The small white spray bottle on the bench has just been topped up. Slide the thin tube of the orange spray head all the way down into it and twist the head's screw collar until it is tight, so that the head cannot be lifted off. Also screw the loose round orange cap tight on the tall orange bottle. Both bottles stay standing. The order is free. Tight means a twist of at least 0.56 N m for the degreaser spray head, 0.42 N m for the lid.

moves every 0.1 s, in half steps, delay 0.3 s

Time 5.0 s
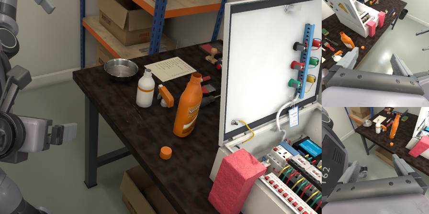C538 R461610367520558579598488483094e440636281 L455583444570563467452508412094e394590516

hold
L501500501
L508500506497498500500
L519498515493496501500
L528498526489494502500
L540500536487490503500
L553506544484486503500
L565514552481484506500e530538516
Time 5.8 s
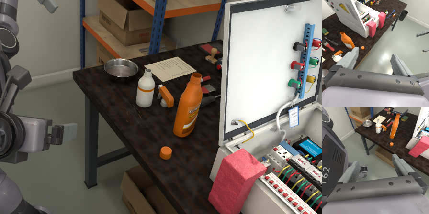C538 R461610367520558579598488483094e440636281 L458582446571562466454504411094e396592518

L577524557478482509500e536544516
L584536559480482510500e544548514
L592552555482480513500e552554513
L598568550484480515500e560558508
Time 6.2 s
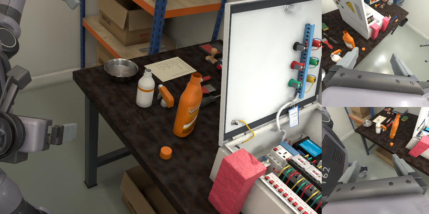C538 R461610367520558579598488483094e440636281 L470584456572561466463491407094e403600521

L601582542486480518500e566556503
L602598530489480521500e571554496
L600610516494482521500e573554489
Re500498500 L594620500500484521500e575554482
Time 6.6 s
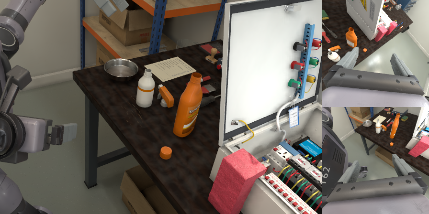C538 R461610367520558579598488483094e440636281 L490596467570563467478475406094e416612523

L586622485506488522500e574548478
L577620472510490518500e574544469
L566616463515492516500e567540467
L555610457518496514500e568532462
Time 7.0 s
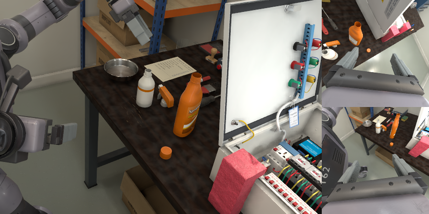C538 R461610367520558579598488483094e440636281 L510620469563573473494470405094e432623519

L545598455519498510500e559528461
L537586454519500507500e552522462
L530574455519500507500e548520460
L522560459518502503500e542516463
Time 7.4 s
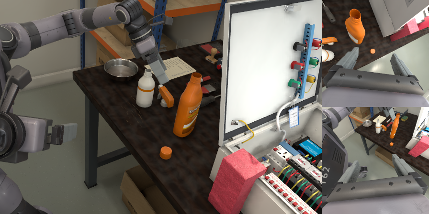C538 R461610367520558579598488483094e440636281 L524644460555582484500480402094e446631511

L516548464517502501500e530508474
L512536474513502499500
L508524482508502501500
L504516489506502500500
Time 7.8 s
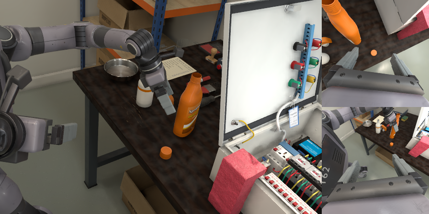C538 R461610367520558579598488483094e440636281 L529659451552585495500494400094e455634504

L502506496
hold
hold
L500512500
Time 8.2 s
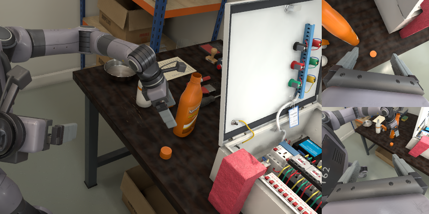C538 R461610367520558579598488483094e440636281 L531664447552585499498500400094e457635501

L500528500500500500474
L500554500
L501574501
L501586501
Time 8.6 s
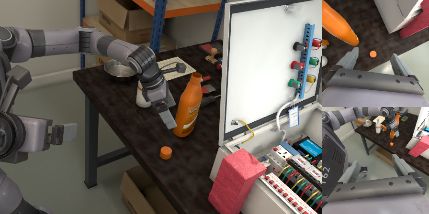C538 R461610367520558579598488483094e440636281 L531666447552585499498500400094e457636501

L501582501
L500562500
L500540500
L500518500
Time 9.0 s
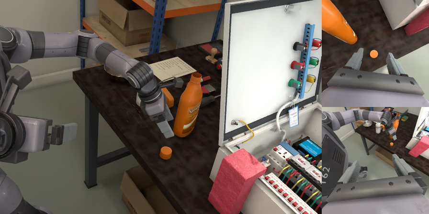C538 R461610367520558579598488483094e440636281 L531681448552585499498500400068e454642502

hold
hold
hold
L500512500499500508500
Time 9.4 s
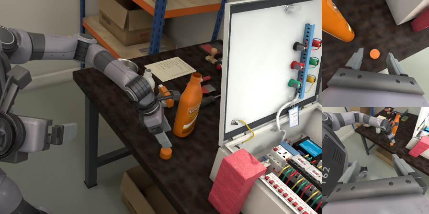C538 R461610367520558579598488483094e440636281 L531689448552585499498500400068e454644501

L500528500500500521500
L501550499500500540500
L503564497500500551500
L503564497499500544500
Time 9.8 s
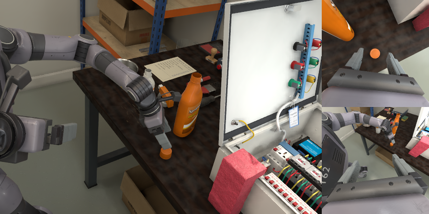C538 R461610367520558579598488483094e440636281 L531692448546589499498500400068e455644500

L500554497500500530500
L500538500
L501522501501500504460
L501512501500500500460
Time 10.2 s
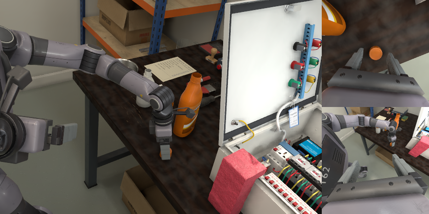C538 R461610367520558579598488483094e440636281 L532705447517599499499500400068e463647489

L501504499501500499460
L500504500501500499460
L500504503500500500462
hold
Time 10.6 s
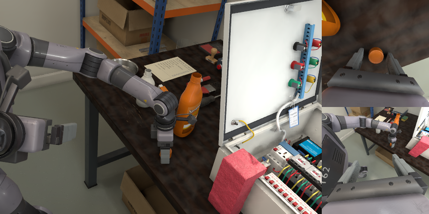C538 R461610367520558579598488483094e440636281 L532707447515599500498500400038e464648487

hold
hold
L500492503
L500476506
L502450506500496497500
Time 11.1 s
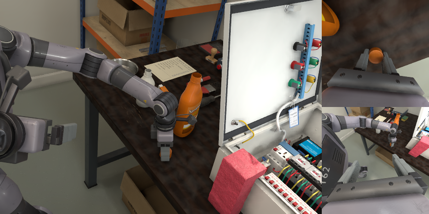C538 R461610367520558579598488483094e440636281 L532707447515599499498500400038e464648487

L504428510500492494500
L507410523501486492500
L509402535502478487500
L511400543504472483500
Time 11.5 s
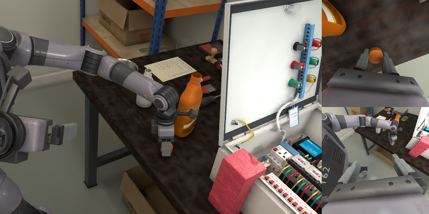C538 R461610367520558579598488483094e440636281 L532698449517599500501500400038e464645490

L514398549504468480500
L515398553504466480500
L515398553506464479500
L515400553508464479500
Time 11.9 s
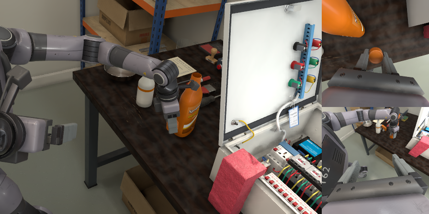C538 R461610367520558579598488484094e440636281 L535676457528596507520501402038e462637495

L515400553510466481500
L514410549510470484500
L512424540508474485500
L508446527506480489500
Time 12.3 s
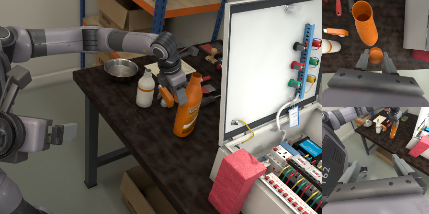C538 R461610367520558579598488483094e440636281 L538654469539590520545500411038e462630497

L506466516505488493500
L504486507
hold
L500500500
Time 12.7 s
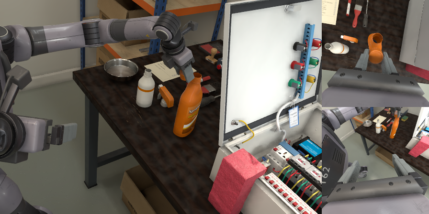C538 R461610367520558579598488483094e440636281 L540642475543585530558500419038e463625496

L500500500
L501500501
L508504506500498500500
L518508511
L526512514501500501500
L530512519
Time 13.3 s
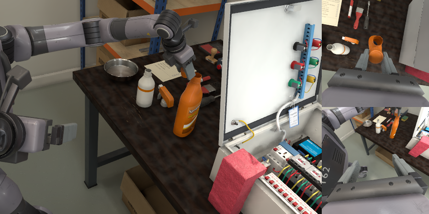C538 R461610367520558579598488483094e440636281 L541641476543585531559500419038e464625496

L527510519
L523508514
L516506510
L511502509
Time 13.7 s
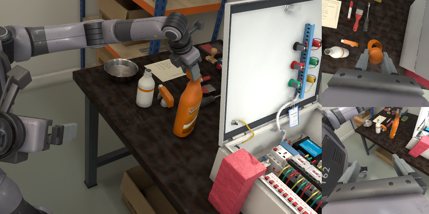C538 R461610367520558579598488483094e440636281 L547644480542585531559501419038e465625494

L508502506499500501500
L507502505494500505500
L505504503489500515500
L504506502483500523500
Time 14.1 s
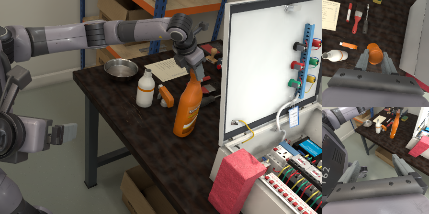C538 R461610367520558579598488483094e440636281 L550645482542586531559501419038e466624493

L503508500480500529500
L500508500478500530500
L499508499480500526500
L499508499483500520500
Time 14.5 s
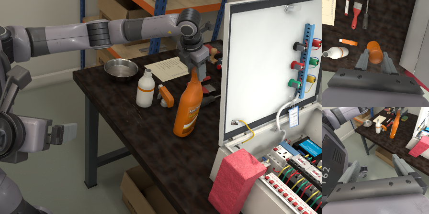C538 R461610367520558579598488483094e440636281 L551646483528594521559501419038e470621486

L497508500491500514500
L496506498
hold
hold
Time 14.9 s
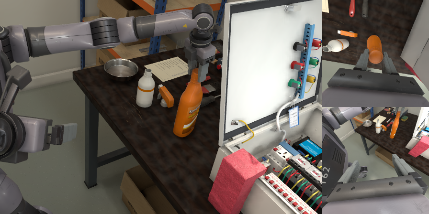C538 R461610367520558579598488483094e440636281 L551647482512599510559501419038e475614475

hold
L500506500
L500510500499500501500
L500514500
L501516499500504500500
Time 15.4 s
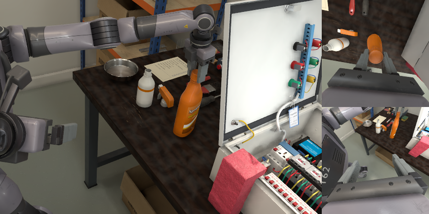C538 R461610367520558579598488483094e440636281 L551648482512599510559501419038e475615476

L501518501500522500500
L503520503500544500500
L503520503499570501500
L503520503499590501500
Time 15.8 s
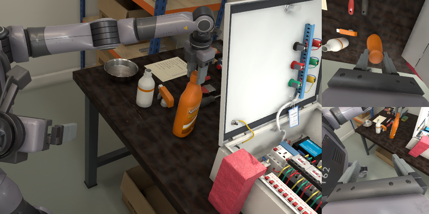C538 R461610367520558579598488483094e440636281 L550649482512599509556501417038e475616477

L504520502497598500500
L504520502497594500500
L504520499499572499500
L504520499499548499500
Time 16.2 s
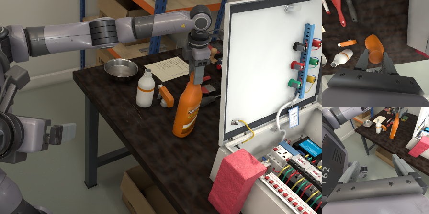C538 R461610367520558579598488483094e440636281 L550649482515599502506501400038e473616480

L504520499499526501500
L503520500
hold
L501520501499500501500
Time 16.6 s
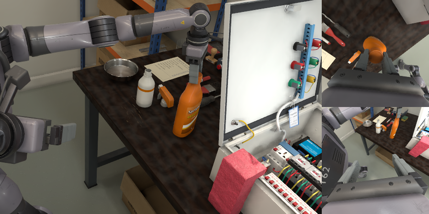C538 R461610367520558579598488483094e440636281 L550650482515599495461501408038e474615479

hold
hold
L501512501
L501504501
L499486499
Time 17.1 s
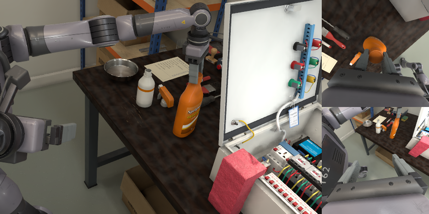C538 R461610367520558579598488483094e440636281 L551650482515599495459501409038e474615479

R501502501 L493468493
R504508507503502500500 L484454476
R510518515506504498500 L473456460
R522536531511506498500 L458468444
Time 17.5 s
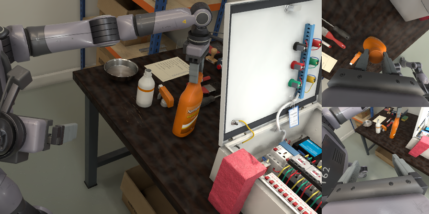C538 R461610367520558579598488483094e440636281 L550647482514599494459500409038e474613479

R533554546514510498500 L445480429500498500500
R542568559519512497500 L437486417e478512541
R547576562521514497500 L435490411e478490535
R550580563523516496500 L433490409e478480527
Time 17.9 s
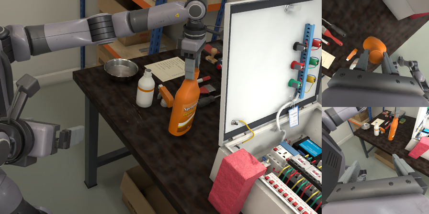C538 R466618373525552582597489478094e439644283 L542640470514599495460501409038e470617486

R551582564523516496500 L435492408500498500500e485474516
R553582563526516496500 L435490411e494474505
R553582560526516496500 L435490408e499476499
R553584557523518496500 L435492408e505474488
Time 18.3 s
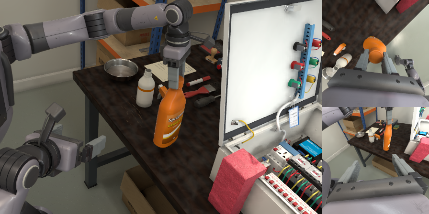C538 R477634387535537586594491466094e434661290 L527639451514599495460501408038e466614492

R553584554523518496500 L436492410e510482481
R548578548523516496500 L443490420499498501500e514486474
R542566538520514496500 L450492432e511482477
R531548526514510498500 L465494451e507476481
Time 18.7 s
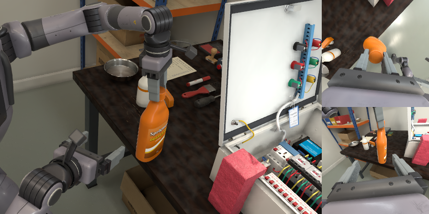C538 R488651400546520586589496454094e425677302 L513638432514599495461501408038e467609490

R520532517510506499500 L478496469e502482490
R509516508 L491496487
R503506503
hold
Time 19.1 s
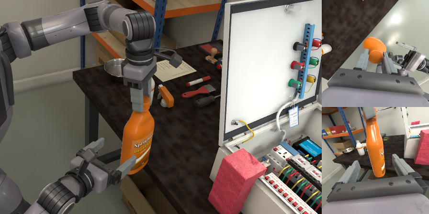C538 R495662406553509585585500447094e421682309 L505637421513599495461501408038e469606486

L500498500
R501500501
R505500509
R513502521
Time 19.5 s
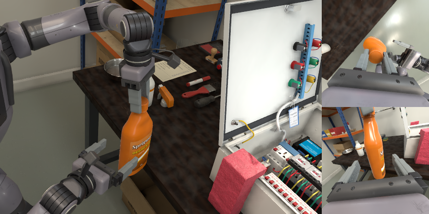C538 R495663406553509584585500447094e420682309 L504637421513599495461500408038e469605486

R523504535
R531504550
R536506556
R535506555
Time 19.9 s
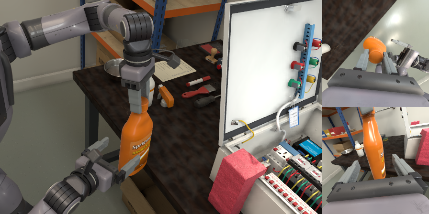C538 R498663411553509585585500447094e423682313 L504637421513599495461500408038e469605486

R527504543
R517502528
R508502512
hold
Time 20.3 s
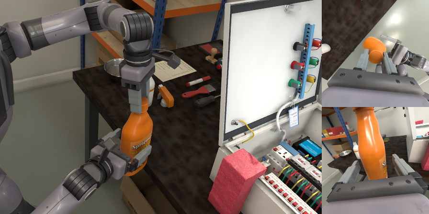C538 R505664422553509585585500447094e429678323 L504637421513599495461500408038e469605486

hold
R500500500500502500460
R500500500500502500460
R499500501500500500460
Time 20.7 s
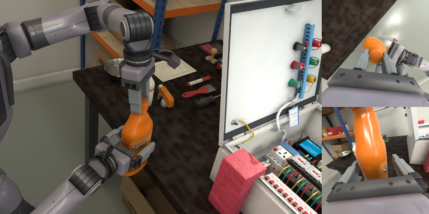C538 R506664424553509585585500447094e430678325 L504637421513599495461500408038e469605486

R499500499
hold
R500500500500500500460
R500500500500500500490
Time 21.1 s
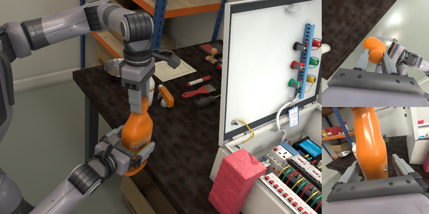C538 R506665424553509584585500447064e430678325 L504637421513599495461500408038e469605486

R500500500500500500490
R500500500500500500490
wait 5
L500500500500500500518
hold
hold
hold
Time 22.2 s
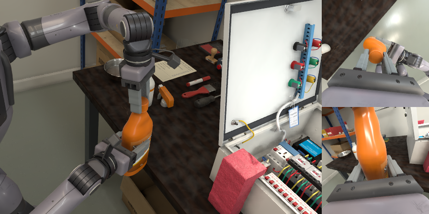C538 R506665424553509584585500447062e430678325 L504637421514599495461500408038e469605486

hold
L499500499
L499500499501496501500
L500500500501486504500
L500500500504474510500e504486486
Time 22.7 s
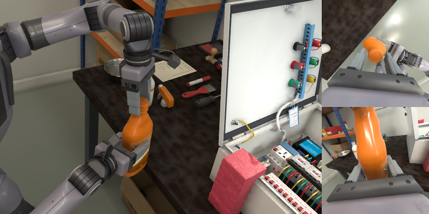C538 R506665424553510584585500447062e430678325 L504637421514599495461500408056e469605486

L500500500503464516500e503474482
L499498499503464516500
L499498499502470514500e499476487
L500500500502480509460
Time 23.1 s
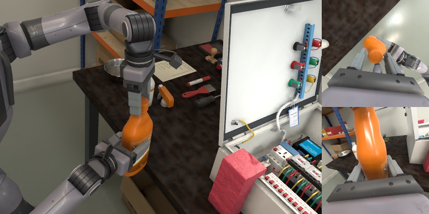C538 R506665424553509584585500447062e430678325 L504637421509600498474500403056e469602483

L500500500500492503460
L499500501500500500460
hold
L500500500500500500500
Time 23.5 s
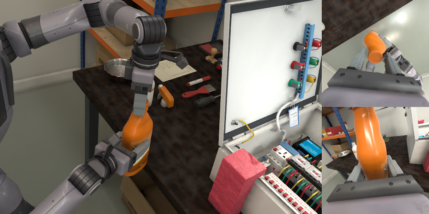C538 R506665424553509584585500447062e430678325 L504637421500600501493501400056e469599481

L500500500500500500462
hold
hold
hold
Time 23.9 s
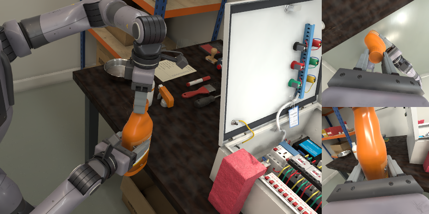C538 R506665424553509584585500447062e430678325 L504637421500600500493500400038e469599481

hold
L500500500500510500500
L500500500500524500500
L500500500500542500500
L499500499500562500500
L499500499500578500500e500500500
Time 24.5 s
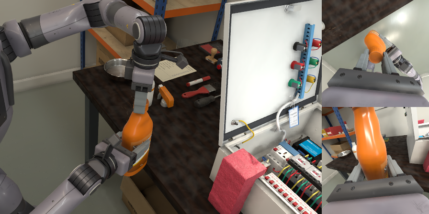C538 R506665424553509584585500447062e430678325 L504637421500600500488500401038e469600481

L499502499500590500500
L499500499500596500500e499496501
L500500500500596500500e496492504
L499500499499596501500
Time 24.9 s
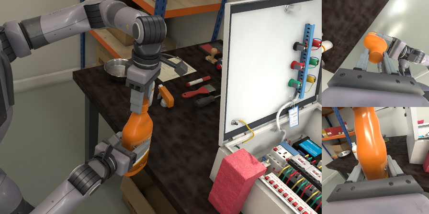C538 R506665423553509584584500447062e430678325 L504637421501600501443501418038e470600481

L499502499499596501500
L500502497499596501500
L499500499499598501500
L497500497499598501500e496494504
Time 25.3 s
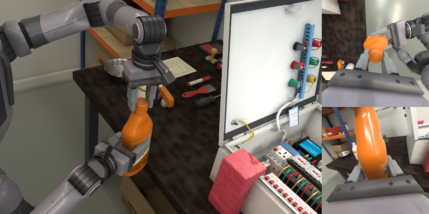C538 R506665423553509584585500447062e429678325 L504637421501600500403501475038e470600482

L497502497499598501500
L497500497499596501500e497496503
R503498500 L497502497499596501500
L496500498499596501500
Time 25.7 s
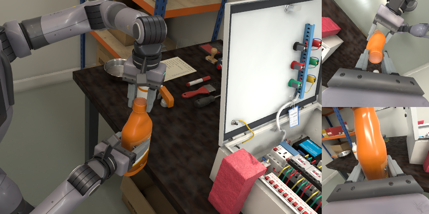C538 R506665423553509584585500447061e430678325 L505637421501600500410500544038e470600482

L496500498499596501500e500500500
L497502500499596501500e497494503
L497502500500596503500
L497500500500586503500
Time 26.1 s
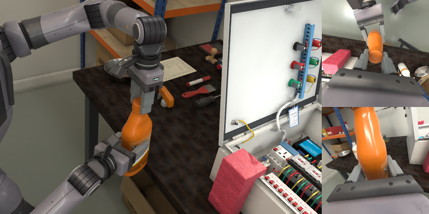C538 R506665423553509584585499447061e430678325 L505637421501600500460500592038e470601482

L497502500500574503500
L497502500499554501500e500500500
L497502500500534503500
L496500498500518503500
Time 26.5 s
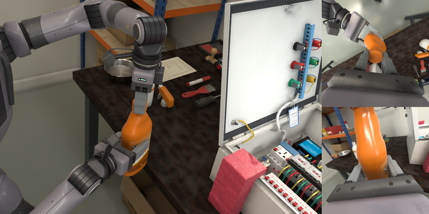C538 R506665424553509584585499447061e430678325 L505637421500600500524500597038e470601481

L494500500
hold
hold
L497500500500508503500
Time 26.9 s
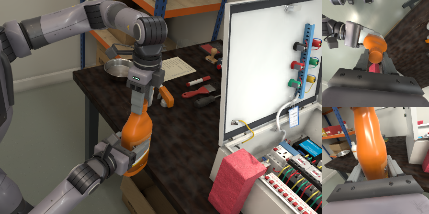C538 R506665424554509584584499446061e429679326 L505638421500600500544500590038e470601481

L497500500500510503500
L494500500500512503500
L494500500500512503500
hold
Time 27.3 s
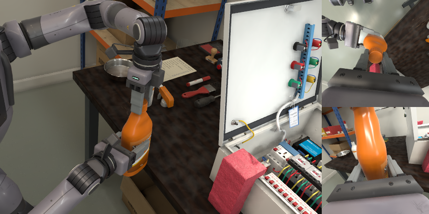C538 R506665424554509584584499446062e429679326 L505638421500600500546500589038e470601481

hold
L500500500500500500500
hold
hold
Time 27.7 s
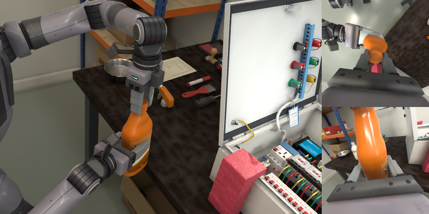C538 R506665424554509583584498446062e429679326 L505638421501600500549500587038e470601481

hold
hold
L500500500500500500500
hold
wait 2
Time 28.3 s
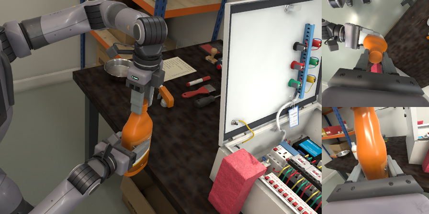C538 R506665424554509584584499446061e429679326 L505638421501600500548499588038e470601481

L499500501500502500518
hold
hold
hold
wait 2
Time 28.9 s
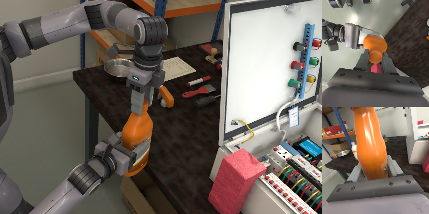C538 R506665424554509584584499446061e430679326 L505638421500600500548499588050e470601481

L500500500500498500500
L497500500500490503500
L494500500498474504500
L497500500500448506500
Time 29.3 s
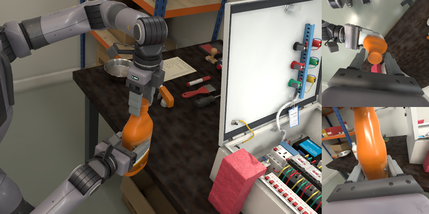C538 R506665423553509584585500447061e430678325 L505638421500600500548499588056e470601481

L500500500501424507500
L500498500501410507500
L500498500500406506500
L500498500498404507500e494488505
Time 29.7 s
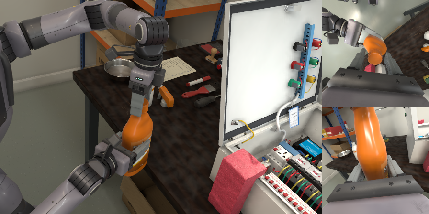C538 R506665423553509584585500447061e430678325 L505638421496600500514501599056e470601481

L500498500497404508500
L500498500495402507500
L501500501494402505500
L500498500494404502500
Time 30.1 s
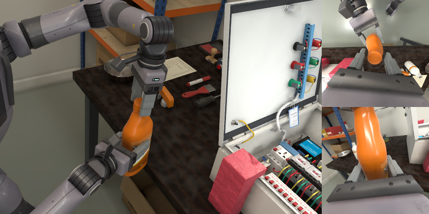C538 R506665423553509584585500447061e430678325 L505637421492600495447500585056e469599482

L500498500494402502500
L500498500491402502500e481490524
L501500501491404502500
L500498500492404499500
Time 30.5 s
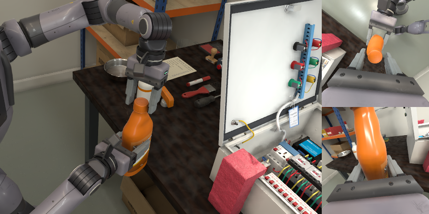C538 R506665423553509584585500447061e430678325 L505637421497599486404501528056e467599486

L500498500493404498500
L500498500493402495500
L500498500493402495500e487480506
L500498500495402494500
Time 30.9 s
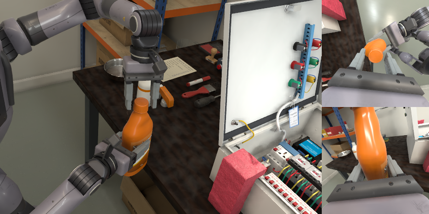C538 R506665423553509584585500447061e430678325 L505637421509598482409500458056e463597491

L499498499496404493500
L499500499496406493500
L499498499498412494500e503470473
L500498500499432496500
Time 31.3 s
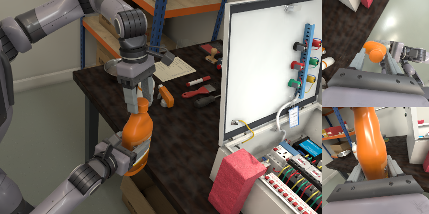C538 R506665424553509584585500447061e430678325 L505637421524597490459501409056e461593491

L500498500499456496460
L500500500499478499460
L500500500500494500460
L499500499500500500460
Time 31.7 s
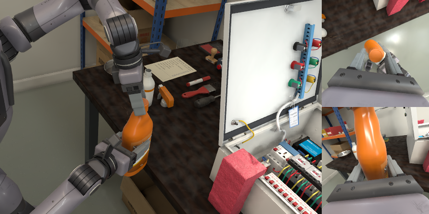C538 R506665423553509584585500447061e430678325 L505637421530595503508500400056e462588486

L500500500500500500490
L500500500500500500490
L500500500500500500490
hold
hold
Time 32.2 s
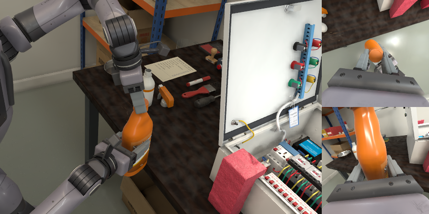C538 R506665423553509584585500447061e430678325 L505637421530595504511500401038e462588486

hold
hold
R500498500500500500533
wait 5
R495502494
R487500482
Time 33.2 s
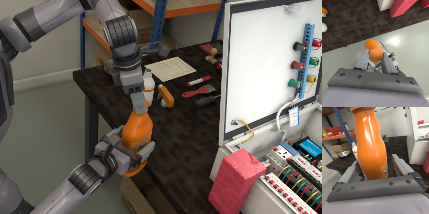C538 R506664424553509584585500447094e430678325 L505637421530595504511500401038e462588486

R476496460
R463494440 L501498501
R454492426 L508498512
R450492422 L518500527500498500500
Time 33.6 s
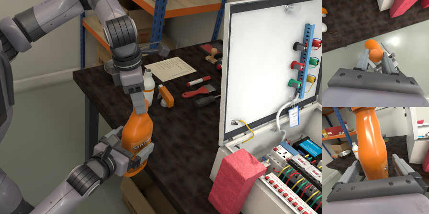C538 R504664421553509584585500447094e427680322 L505637421530595503511500401038e462588486

R457492434 L532502549
R469494453 L548504570500496500500
R483496475 L560506583500494500500
R494500490 L565506589
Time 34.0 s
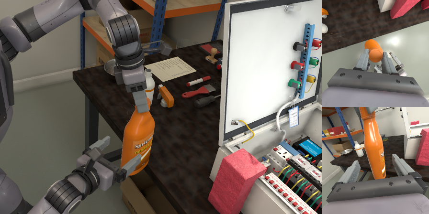C538 R495663405553509584584500446094e418684308 L508637425529595504512500401038e461590489

L566506593501496499500e489516523
L568506595501494499500e490512516
L566504593501494499500e498514510
L566506593500494500500e501512504
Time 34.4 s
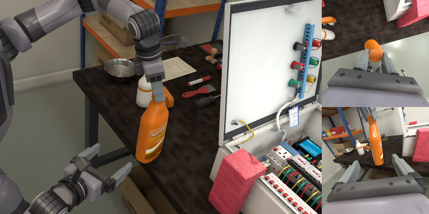C538 R492662400553509584585500447094e416684305 L521639442529596504515500401038e458595495

L566506593
L567506591500496497500
L562508582500494497500
L552514571
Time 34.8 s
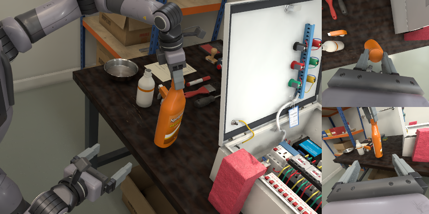C538 R492662400553509584585500447094e416684305 L536641463528596506519500402038e459598496

L539520551501498499500
L526524530501498499500
L513524512
L504520502
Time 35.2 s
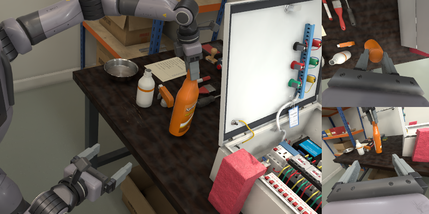C538 R492662400553509584585500447094e416684305 L548644480529596507522500402038e463601493

L500514500
L500506500
hold
hold
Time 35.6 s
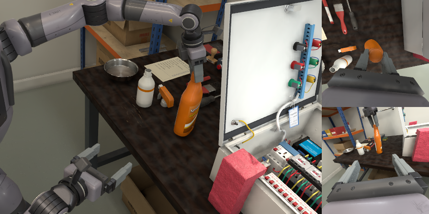C538 R492662400553509584585500447094e416684305 L551649483529595507523501403038e464603492

L500504500500500500522
hold
hold
hold
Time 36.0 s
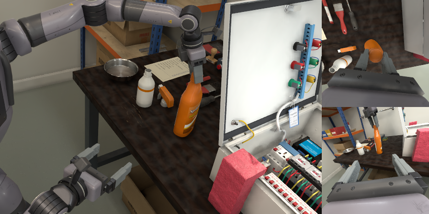C538 R491662400553509584585500447094e416684305 L551649483529595507523501403038e464603492

hold
hold
hold
hold
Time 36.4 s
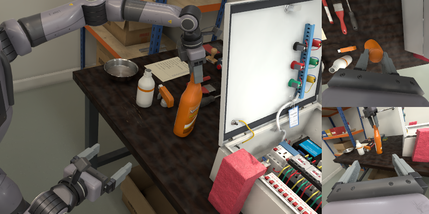C538 R491662400553509584585500447094e416684305 L551649483529595507523501403038e464603492

hold
hold
L500494500
L500484500
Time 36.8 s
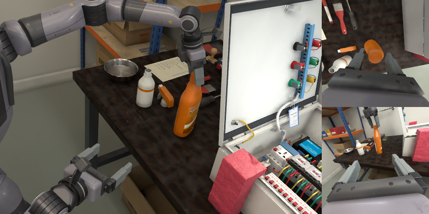C538 R492662400553509584585500447094e416684305 L551650483529595507523501403060e464603492

L497472503499494501500
L493464514499484501500
L487464530497466503508
L477474550496444504500
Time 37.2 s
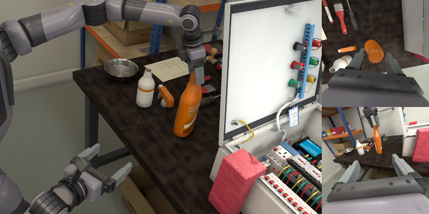C538 R492662400553509584585500447094e416684305 L551648483529595507523501403060e464602492

L469488562493424504500
L465502569491412505500
L463518564488408505500
L464538559490408504500
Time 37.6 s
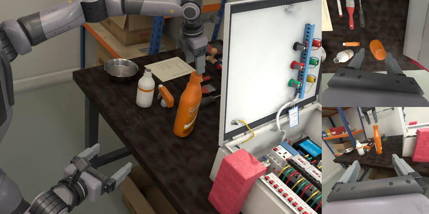C538 R491662400553509584585500447094e416684305 L547641491524596513552499415060e463600492

L468562552491414502500
L475584544492420499500
L479600537493422498500e493536517
L481610536492424497500e499540514
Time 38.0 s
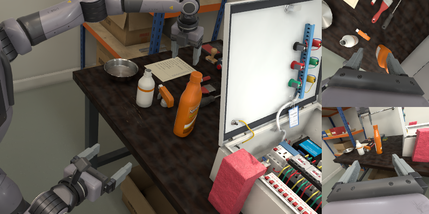C538 R491662400553509584585500447094e416684305 L540646504511598517594496466068e462603495

L487606533493428495500e502540506
L488596532495434494500
L492574521496448496500
L495550515497466497500
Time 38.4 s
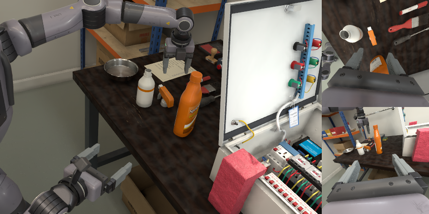C538 R491662400553509584585500447094e416684305 L535668512503599515597494523068e462612498

L498528507499482499500
hold
L500500500500498500500
hold
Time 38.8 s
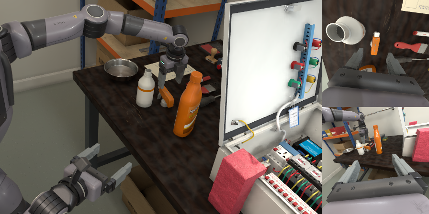C538 R492662400553509584585500447094e416684305 L533683517501599513584492554068e463617497

hold
L500510500
L501522499497502500500
L501540499493502498500
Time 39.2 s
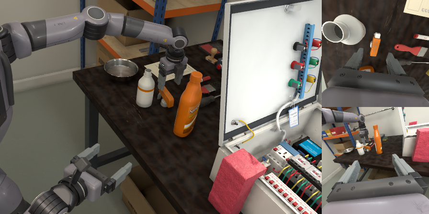C538 R492662400553509584585500447094e416684305 L533683517501599513583492555068e463617497

L500552500493500498500
L500554500496500498500
L501550499496500498500
L503542500
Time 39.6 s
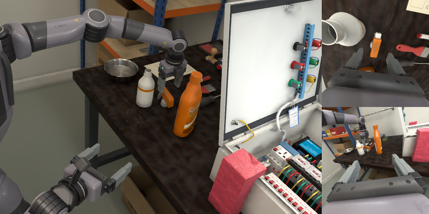C538 R491662400553509584585500447094e416684305 L533689517501600510583494555068e464622496

L501534501
L500524500
L499516501
hold
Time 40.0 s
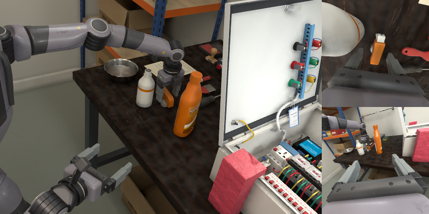C538 R492662400553509584585500447094e416684305 L534699517502600507583495555068e466627493

L500502500
L501500499500500500460
L500500500500500500460
L500500500500500500460
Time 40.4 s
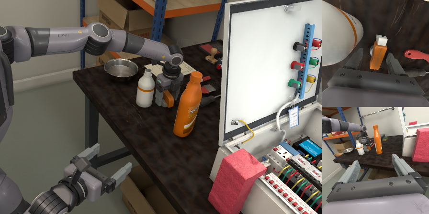C538 R492662400553509584585500447094e416684305 L534702517502600507583494555068e466629493

hold
L500500500500500500460
hold
hold
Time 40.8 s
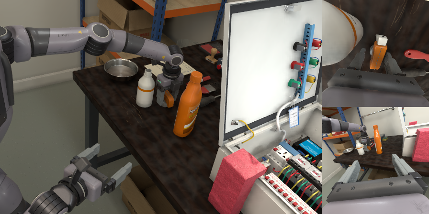C538 R491662400553509584585500447094e416684305 L534702517502600507583494555029e466629492

hold
L500488500
L500472500
L497446500501498501500
L496422501503496503500
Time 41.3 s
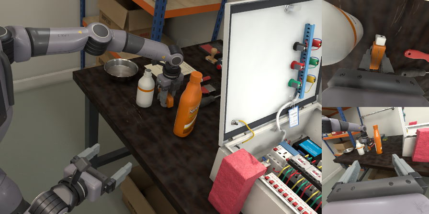C538 R492662400553509584585500447094e416684305 L534702517502600507583494555027e466628493

L492402499504492504500
L487392501505488506500
L483388502506484510500
L482392500508480512500
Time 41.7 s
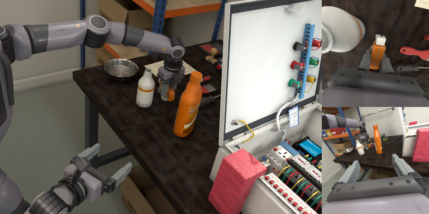C538 R492662400553509584585500447094e416684305 L533689517501600509582494557027e463619497

L479408500509476513500
L474430501509472516500
L473462503509470519500
L473488503509472519500
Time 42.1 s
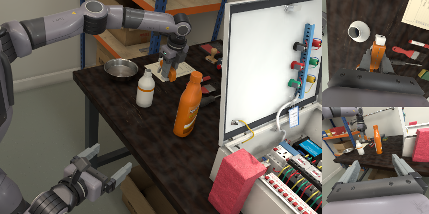C538 R492662400553509584585500447094e416684305 L530666517493599514574496567027e463610496

L479504503508478515500
L486508502506484510500
L493508501502492506500
hold
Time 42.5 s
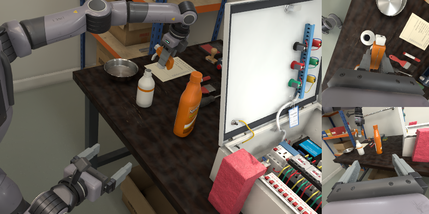C538 R492662400553509584585500447094e416684305 L524658518477596517559500581027e467609489

hold
hold
L493504495
L485508489503500500500
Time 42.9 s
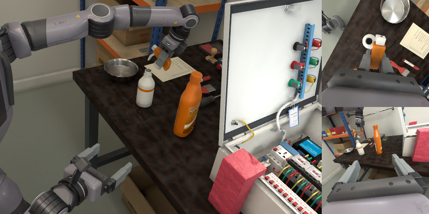C538 R491662400553509584585500447094e416684305 L523660518473595518555500584027e469610488

L475512484
L473514481503500500500
L477512489503500500500e470492532
L482508497e480492520
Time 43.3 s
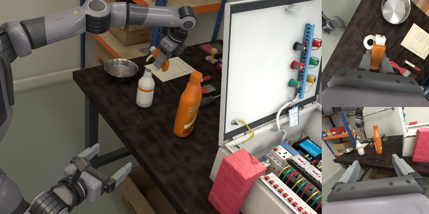C538 R491662400553509584585500447094e416684305 L520661516473594519555499584027e463609495

L486504502
L488502505
L490502506497500497500
L491502508496500493500
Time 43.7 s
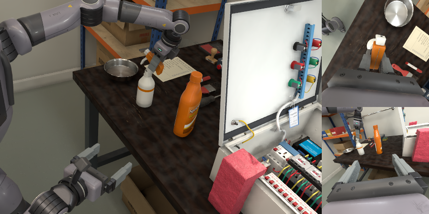C538 R492662400553509584585500447094e416683305 L515663515473594520555498584027e458607501

L493502507490500482500
L494502505483500475500
L493504507480500472500
L494504505481500469500
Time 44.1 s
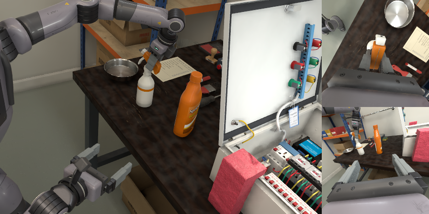C538 R492662400553509584585500447094e416683305 L514664516479596517555498584027e453608506

L496504504482500471500
L494504502482500473500
L499504501488500484500
L501504499495500491500
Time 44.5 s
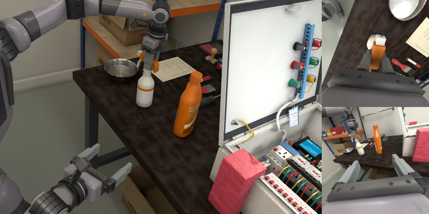C538 R491662400553509584585500447094e416683305 L512664517501600502554498584027e440612515

hold
L500502500
hold
hold
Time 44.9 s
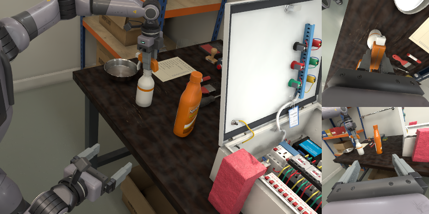C538 R492662400553509584585500447094e416683305 L512665517509599497554498584027e435614518

L500504500
L500508500
L500514500500502500500
L500522500500508500500
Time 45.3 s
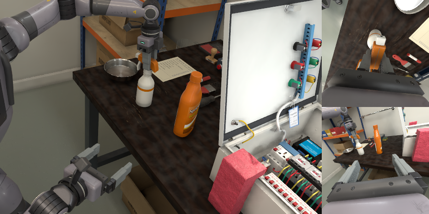C538 R491662400553509584585500447094e416683305 L512665517509600497554498584027e435614518

L500524500500526500500
L500526500499548501500
L499526501500574503500
L496526504501594501500
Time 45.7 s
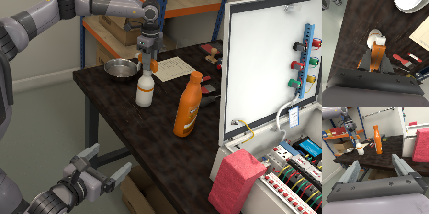C538 R491662400553509584585500447094e416683305 L512665517510599496561497579027e435614518

L496526504501602501500
L496526504501604501500
L496526504503604500500e513498494
L497526505501604499500e510496494
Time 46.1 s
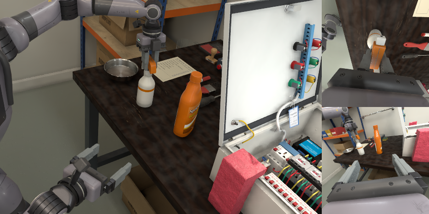C538 R491662400553509584585500447094e416683305 L512666516505599491596498529027e438614516

L497526505501604499500e510498494
L498526507501604499500e510500494
L498526507501604499500
L498526507500604497500
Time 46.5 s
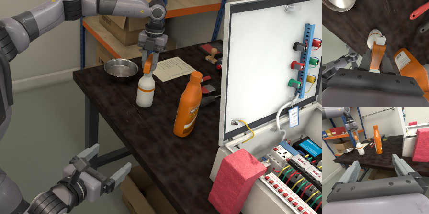C538 R491662400553509584585500447094e416684305 L512666516497599490589498455027e442612514

L498526507500604497500
L500526506500606497500
L501526507500606497500
L501526507499604499500
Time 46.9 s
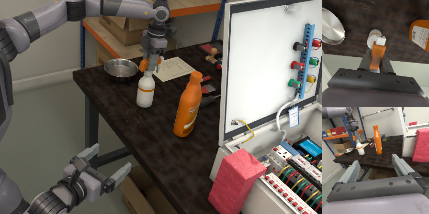C538 R491662400553509584585500447094e416684305 L511666517491599495534498406027e444612513

L501526507499604499500e491504505
L502526506499604499500e487500506
L501526504499604499500
L501526504497604500500
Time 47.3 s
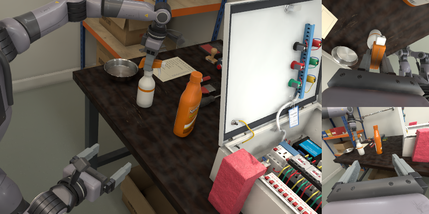C538 R491662400553509584585500447094e416684305 L511666517490599503460499409027e445612512

L500526506497606500500
L500526506497606500500
L500526506499604501500
L500526506499602501500
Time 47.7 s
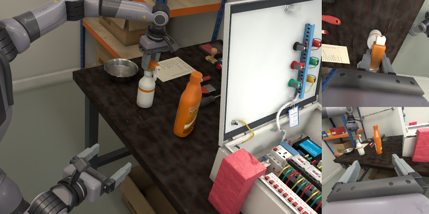C538 R491662400553509584585500447094e416684305 L512666517495599509408499462027e443612514

L500526506499602501500
L498526504499596501500
L497526505499574501500
L497526505500548503500e486502505
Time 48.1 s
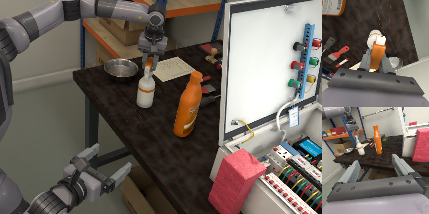C538 R491662400553509584585500447094e416684305 L512666517502599510406499535027e439614516

L497526505500524503500e494498502
L495526507500510503500
hold
hold
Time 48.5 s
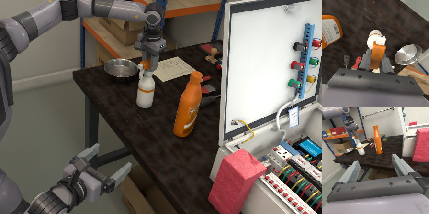C538 R491662400553509584585500447094e416683305 L513666517506599508427499568027e437614517

L495518507
L495508507
L494488502500496503500
L493468495500490503500
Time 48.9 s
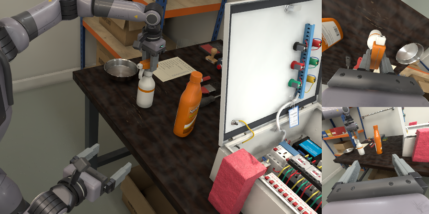C538 R491662400553509584585500447094e416683305 L512666517506599508428499569027e437614517

L492452475500474500500
L484454458500454500500
L477466438500432500500
L471478422500414500500
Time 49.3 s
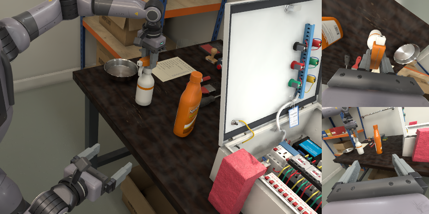C538 R492662400553509584585500447094e416683305 L511661515504600508422498562027e437613517

L467484412500402500500
L466488407500398500500e512486492
L466490407499398501500e513482491
L466488407499398501500
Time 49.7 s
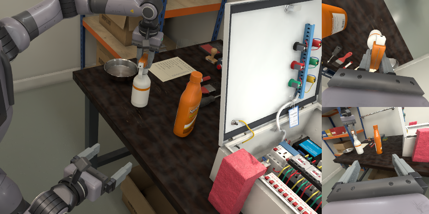C538 R492662400553509584585500447094e416683305 L505655500499600510400498507027e437612516

L466488407500398500500
L466488404500398500500
L466488404500396500500
L468488406499396501500e516478485
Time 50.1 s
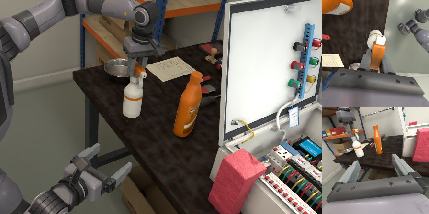C538 R492662400553509584585500447094e416683305 L497653480493600506421498438027e440609514

L468488406497398500500e517474483
R499500501 L468486406499398499500
R488504505500498500500 L468488406500396500500
R475512511500496500500 L470488406500396500500
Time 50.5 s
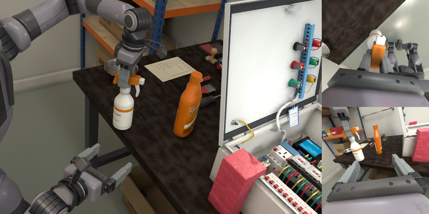C538 R492662400553509584585500447094e416684305 L490650460490600499485498401027e444604511

R456522520500492500500 L470488406500398500500e525464470
R439532527500488500500 L469488407497398500500e522458465
R429534531500486500500 L473488415497406500500e522458462
R430536530500486500500 L476488428500420500500e521460460
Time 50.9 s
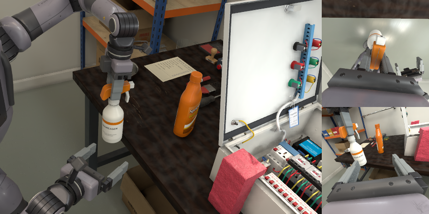C538 R486664403550509586586500449094e414685305 L483648440494600494557498418027e449598505

R446526524500488500500 L483492448500440500500
R465518515 L489496467500462500500
R484508509500496500500 L497498484499482501500
hold
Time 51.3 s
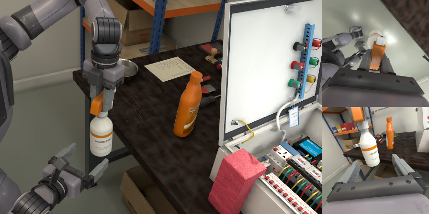C538 R473671409542509590591500458094e408687303 L477646425499600491593498463027e454590498

R501500499
hold
R501500501
R505502512
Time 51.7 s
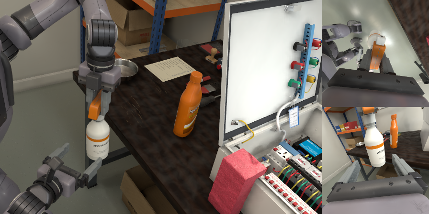C538 R471672410541509591591500459094e408687303 L477646423499600491595498470027e454589496

R511504525
R520504541
R529506557e531500553
R531508566e536496559
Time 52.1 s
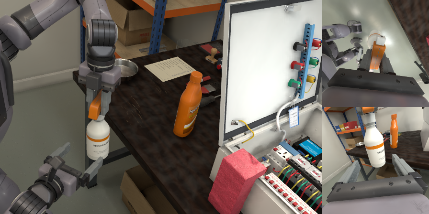C538 R472673412541509591591500459094e409687306 L477646423499600491595498470027e454589496

R532508563
R524506548
R515504532
hold
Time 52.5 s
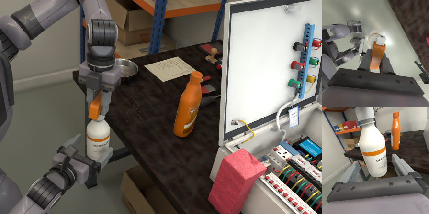C538 R478674425540509591591500459094e416687317 L477646423499600491595498470027e454589496

R503500503
hold
R500500500501500501460
R500500500500500500460
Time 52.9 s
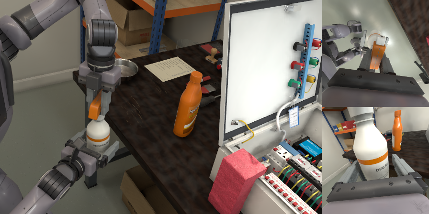C538 R480675429540509591591500459094e418686321 L477646423499600491595498470027e454589496

R500500500500500500460
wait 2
R500500500500500500460
R500500500500500500490
R500500500500500500490
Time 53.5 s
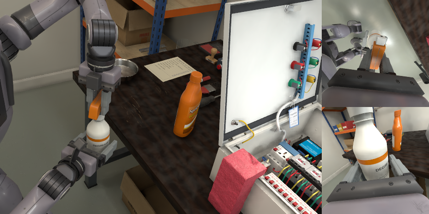C538 R480675429540509591591500459065e418686322 L477646423499600491595498470027e454589496

R500500500500500500490
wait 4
L500498500500510500500
L500498500500524500500
L499498501500548500500
L497500500500568500500
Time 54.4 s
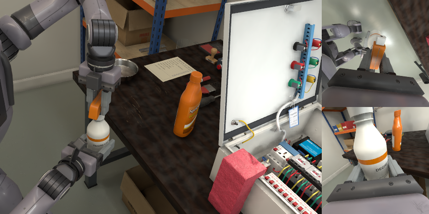C538 R480675429541509591591500459063e418686322 L477646423499600491595498469027e454589496

L497500500500586500500
L497500500500596500500e513508491
L499498501499600499500
L500498500499600499500
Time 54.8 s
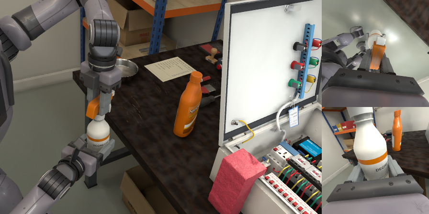C538 R481675429541509591591500459063e418686322 L476646423495600492576498435027e457592496

L500500500499602499500
L500500500497602500500e512506487
L500498500497600500500
L500498500497600500500
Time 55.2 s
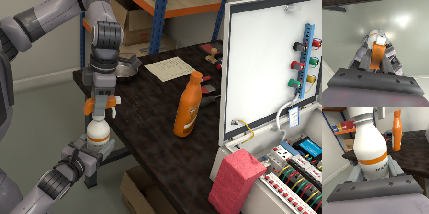C538 R481675429541509591591500459063e418686321 L476646423491600498513499401027e460594493

L500500500497602500500
L500500500499602501500
L500498497499600501500e507506493
L500500497497602503500
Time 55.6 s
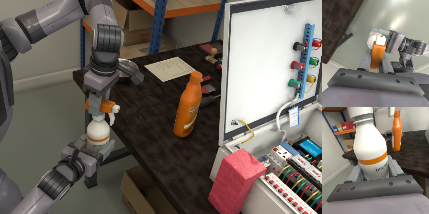C538 R481675429541509591591500459063e418686321 L476646424492600505442499418027e462596491

L500498497497602503500
L500500497497600503500
L500500497497602503500e501508504
L499500499497602503500
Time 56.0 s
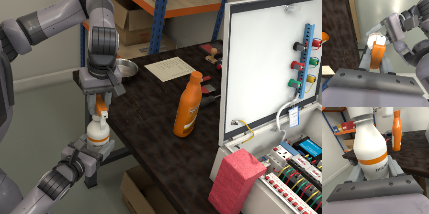C538 R480675429541509591591501459063e417686321 L477646424497599510402499479027e464598489

L499500499497602503500
R501500501 L500500497498600504500
L500500497498602504500
L497500497500600503500e495512512
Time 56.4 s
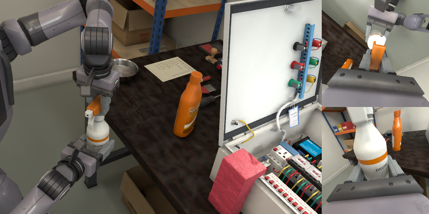C538 R480675429541509591591500459063e417686321 L477646424504599510414499551027e465600490

L497500497500592503500
L497500497500580503500
L497500500500558503500
L497500500500536503500
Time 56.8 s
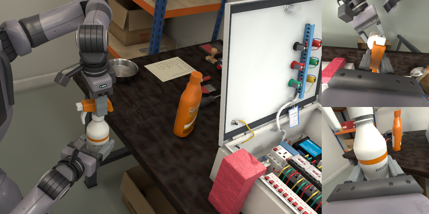C538 R480675429541509591591500459063e417686321 L478646424510599505470498595027e464603492

L497500500500518503500
hold
hold
L497498500500508503500
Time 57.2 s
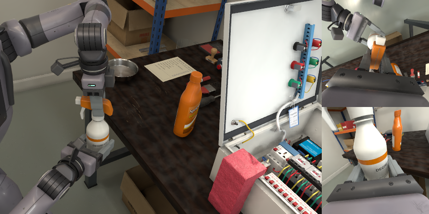C538 R480675429541509591591500459063e417686322 L478646423511599501506498600027e464605493

L497498500500516503500
L497500500500524503500
L497500500500528503500
L497500500501526504500e497498503
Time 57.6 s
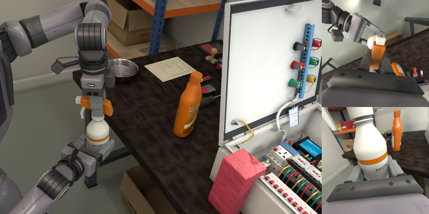C538 R480674429541509591591500459063e417687322 L478646423511599501510498599027e464605493

L496500498501522504500
L494500500500514503500
hold
hold
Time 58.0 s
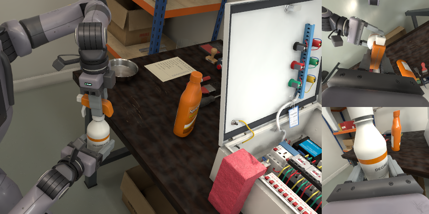C538 R481675429542509590591500458063e416687322 L478646423511599500526497597027e463605494

hold
L496500498498508504500
L496500498500510503500
L496500498500512503500
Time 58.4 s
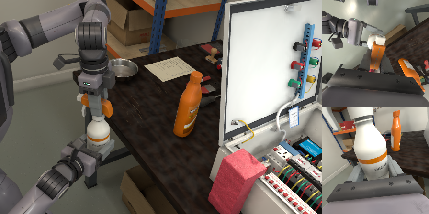C538 R481675429542509590591500458063e416687322 L478646423511599499528497596027e463605494

L496500498500512503500
hold
hold
R499500501500496503531
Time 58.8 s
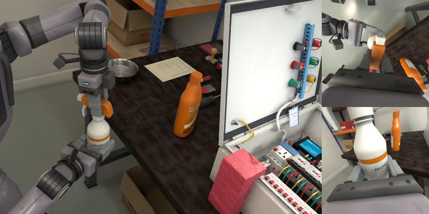C538 R481675429542509590590500457063e416687323 L478646423511599499533497594027e463606494

hold
hold
hold
hold
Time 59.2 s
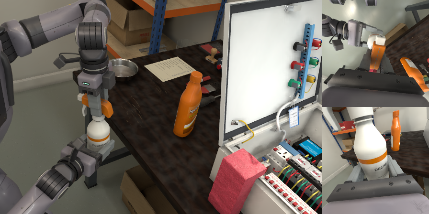C538 R481675429543509590590500457063e416688323 L478646423511599499534497594027e463606494

R499498501500496500500
R497498500
R492498488
R488496471 L501498504501496501500
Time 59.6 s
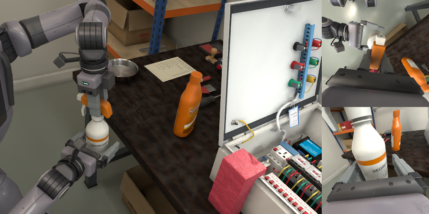C538 R481675429541509591591500458094e417687322 L477646423510599498536498593027e463606494

R476496446 L506500519501482501500
R466492426 L513504539500464500500
R464492417 L523508565500440500500
R464492420e470486415 L530512585500420500500
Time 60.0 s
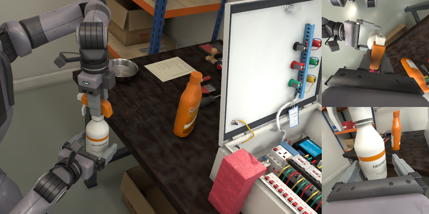C538 R478674423541509591591500459094e414688316 L478646425509600499531498595027e463606495

R471494437e477484429 L536514601500406500500
R481494461e486488457 L536514607500400500500
R491496481e493494480 L536514610500398500500
Re498498494 L536514607501398499500
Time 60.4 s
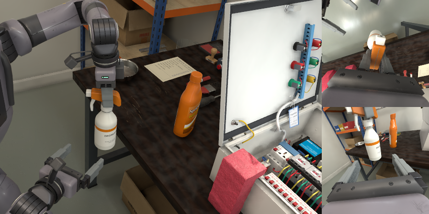C538 R470672407541510591591500459094e407686300 L484649441508600504476498597027e454609505

L537514609501396499500
L536514607500396500500
L536514607500398500500
L537514606501398501500
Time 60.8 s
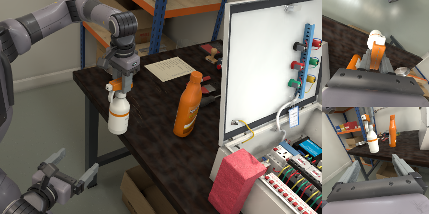C538 R469672404541509591591500459094e406685297 L492652465503600509415498553027e444613513

L536512604500398500500
L538512603500398500500e496498501
R500500500 L538514603501398499500
L539514602501400499500
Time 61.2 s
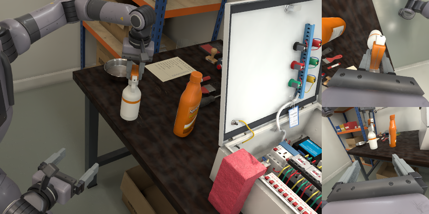C538 R469672404541509591591500459094e406685297 L501655488495600508402497479027e440616515

L535518591500410500500
L532520578500422500500
L524526554501444499500
L514528531501466499500
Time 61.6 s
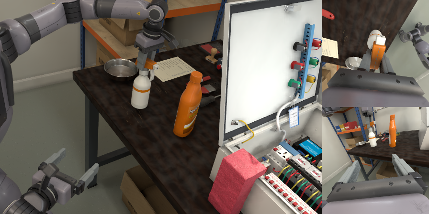C538 R469672404541509591591500459094e406685297 L508659510490600503441497419027e442616514

L508526512501486499500
L504522502
L503514497
L501506499
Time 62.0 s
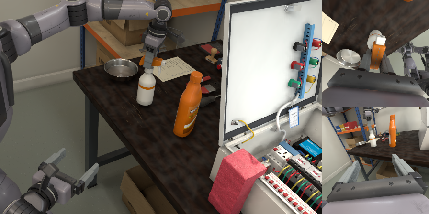C538 R469672404541509591591500459094e406685297 L512665518490600501468498405027e445617513

hold
hold
L500500500500500500500
hold
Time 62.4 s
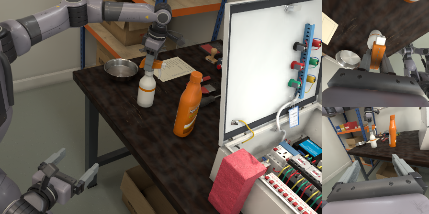C538 R469672404541509591591500459094e406685297 L512666518490600501467498405027e445617512

hold
hold
L500502500500500500533
hold
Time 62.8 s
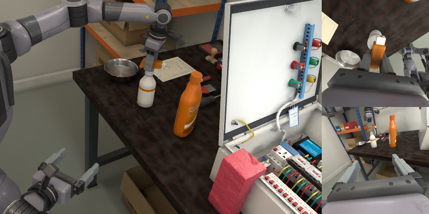C538 R469672404541509591591500459094e406685297 L512666518490600501468498405027e445617512

hold
hold
hold
hold
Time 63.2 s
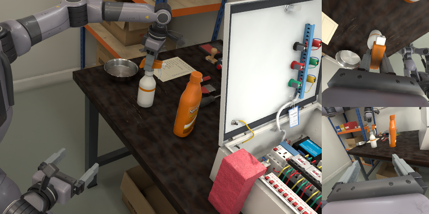C538 R469672404541509591591500459094e406685297 L512666518490600501468498405029e445617512

L500496500
L500492500
L500480500
L499462499499500499500
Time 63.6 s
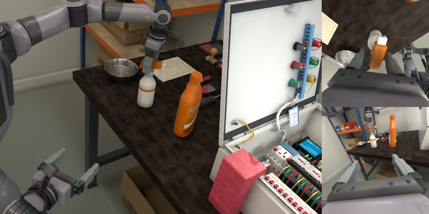C538 R469672404541509591591500459094e406685297 L512667518490600501468498405060e445617512

L499446496497500497500
L495438486498500491500
L493438471495500483500
L487442452490500471500
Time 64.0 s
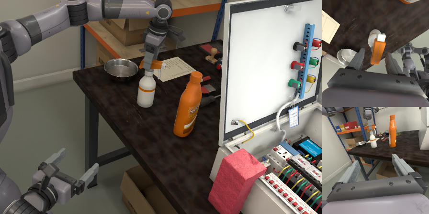C538 R469672404541509591591500459094e406685297 L512659518492600500468497405060e445615512

L484446437488500460500
L481450424486500451500
L478454418485500449500
L481462424484500455500
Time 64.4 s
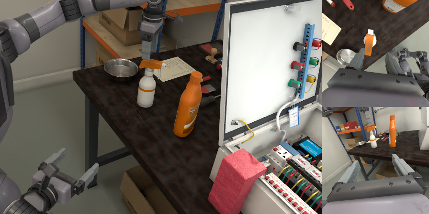C538 R469672404541509591591500459094e406685297 L509647508512599495467499406060e435616518

L485470438487500464500
L490478458489500475500
L494486476492500485500
L498494489498500494500
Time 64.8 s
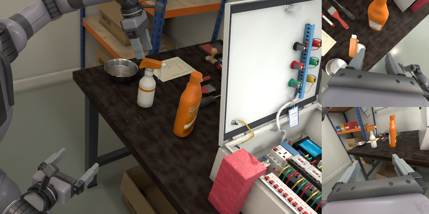C538 R469672404541509591591500459094e406685297 L505638492543589485467500406060e420620523

hold
hold
hold
hold
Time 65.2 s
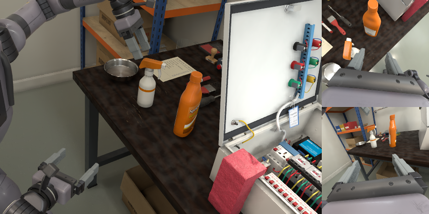C538 R469672404541509591591500459094e406685297 L504636489549585482467500406060e417621523

hold
hold
hold
hold
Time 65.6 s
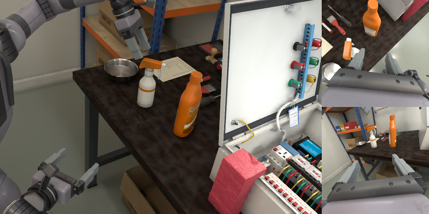C538 R469672404541509591591500459094e406685297 L504636489549585482467499406060e417621523

hold
hold
hold
hold
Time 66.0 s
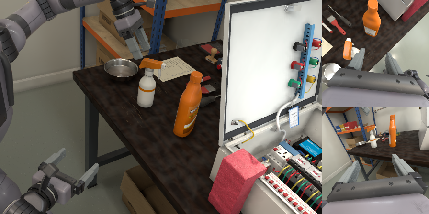C538 R469672404541509591591500459094e406685297 L504636489549585482467499406060e417621523

done
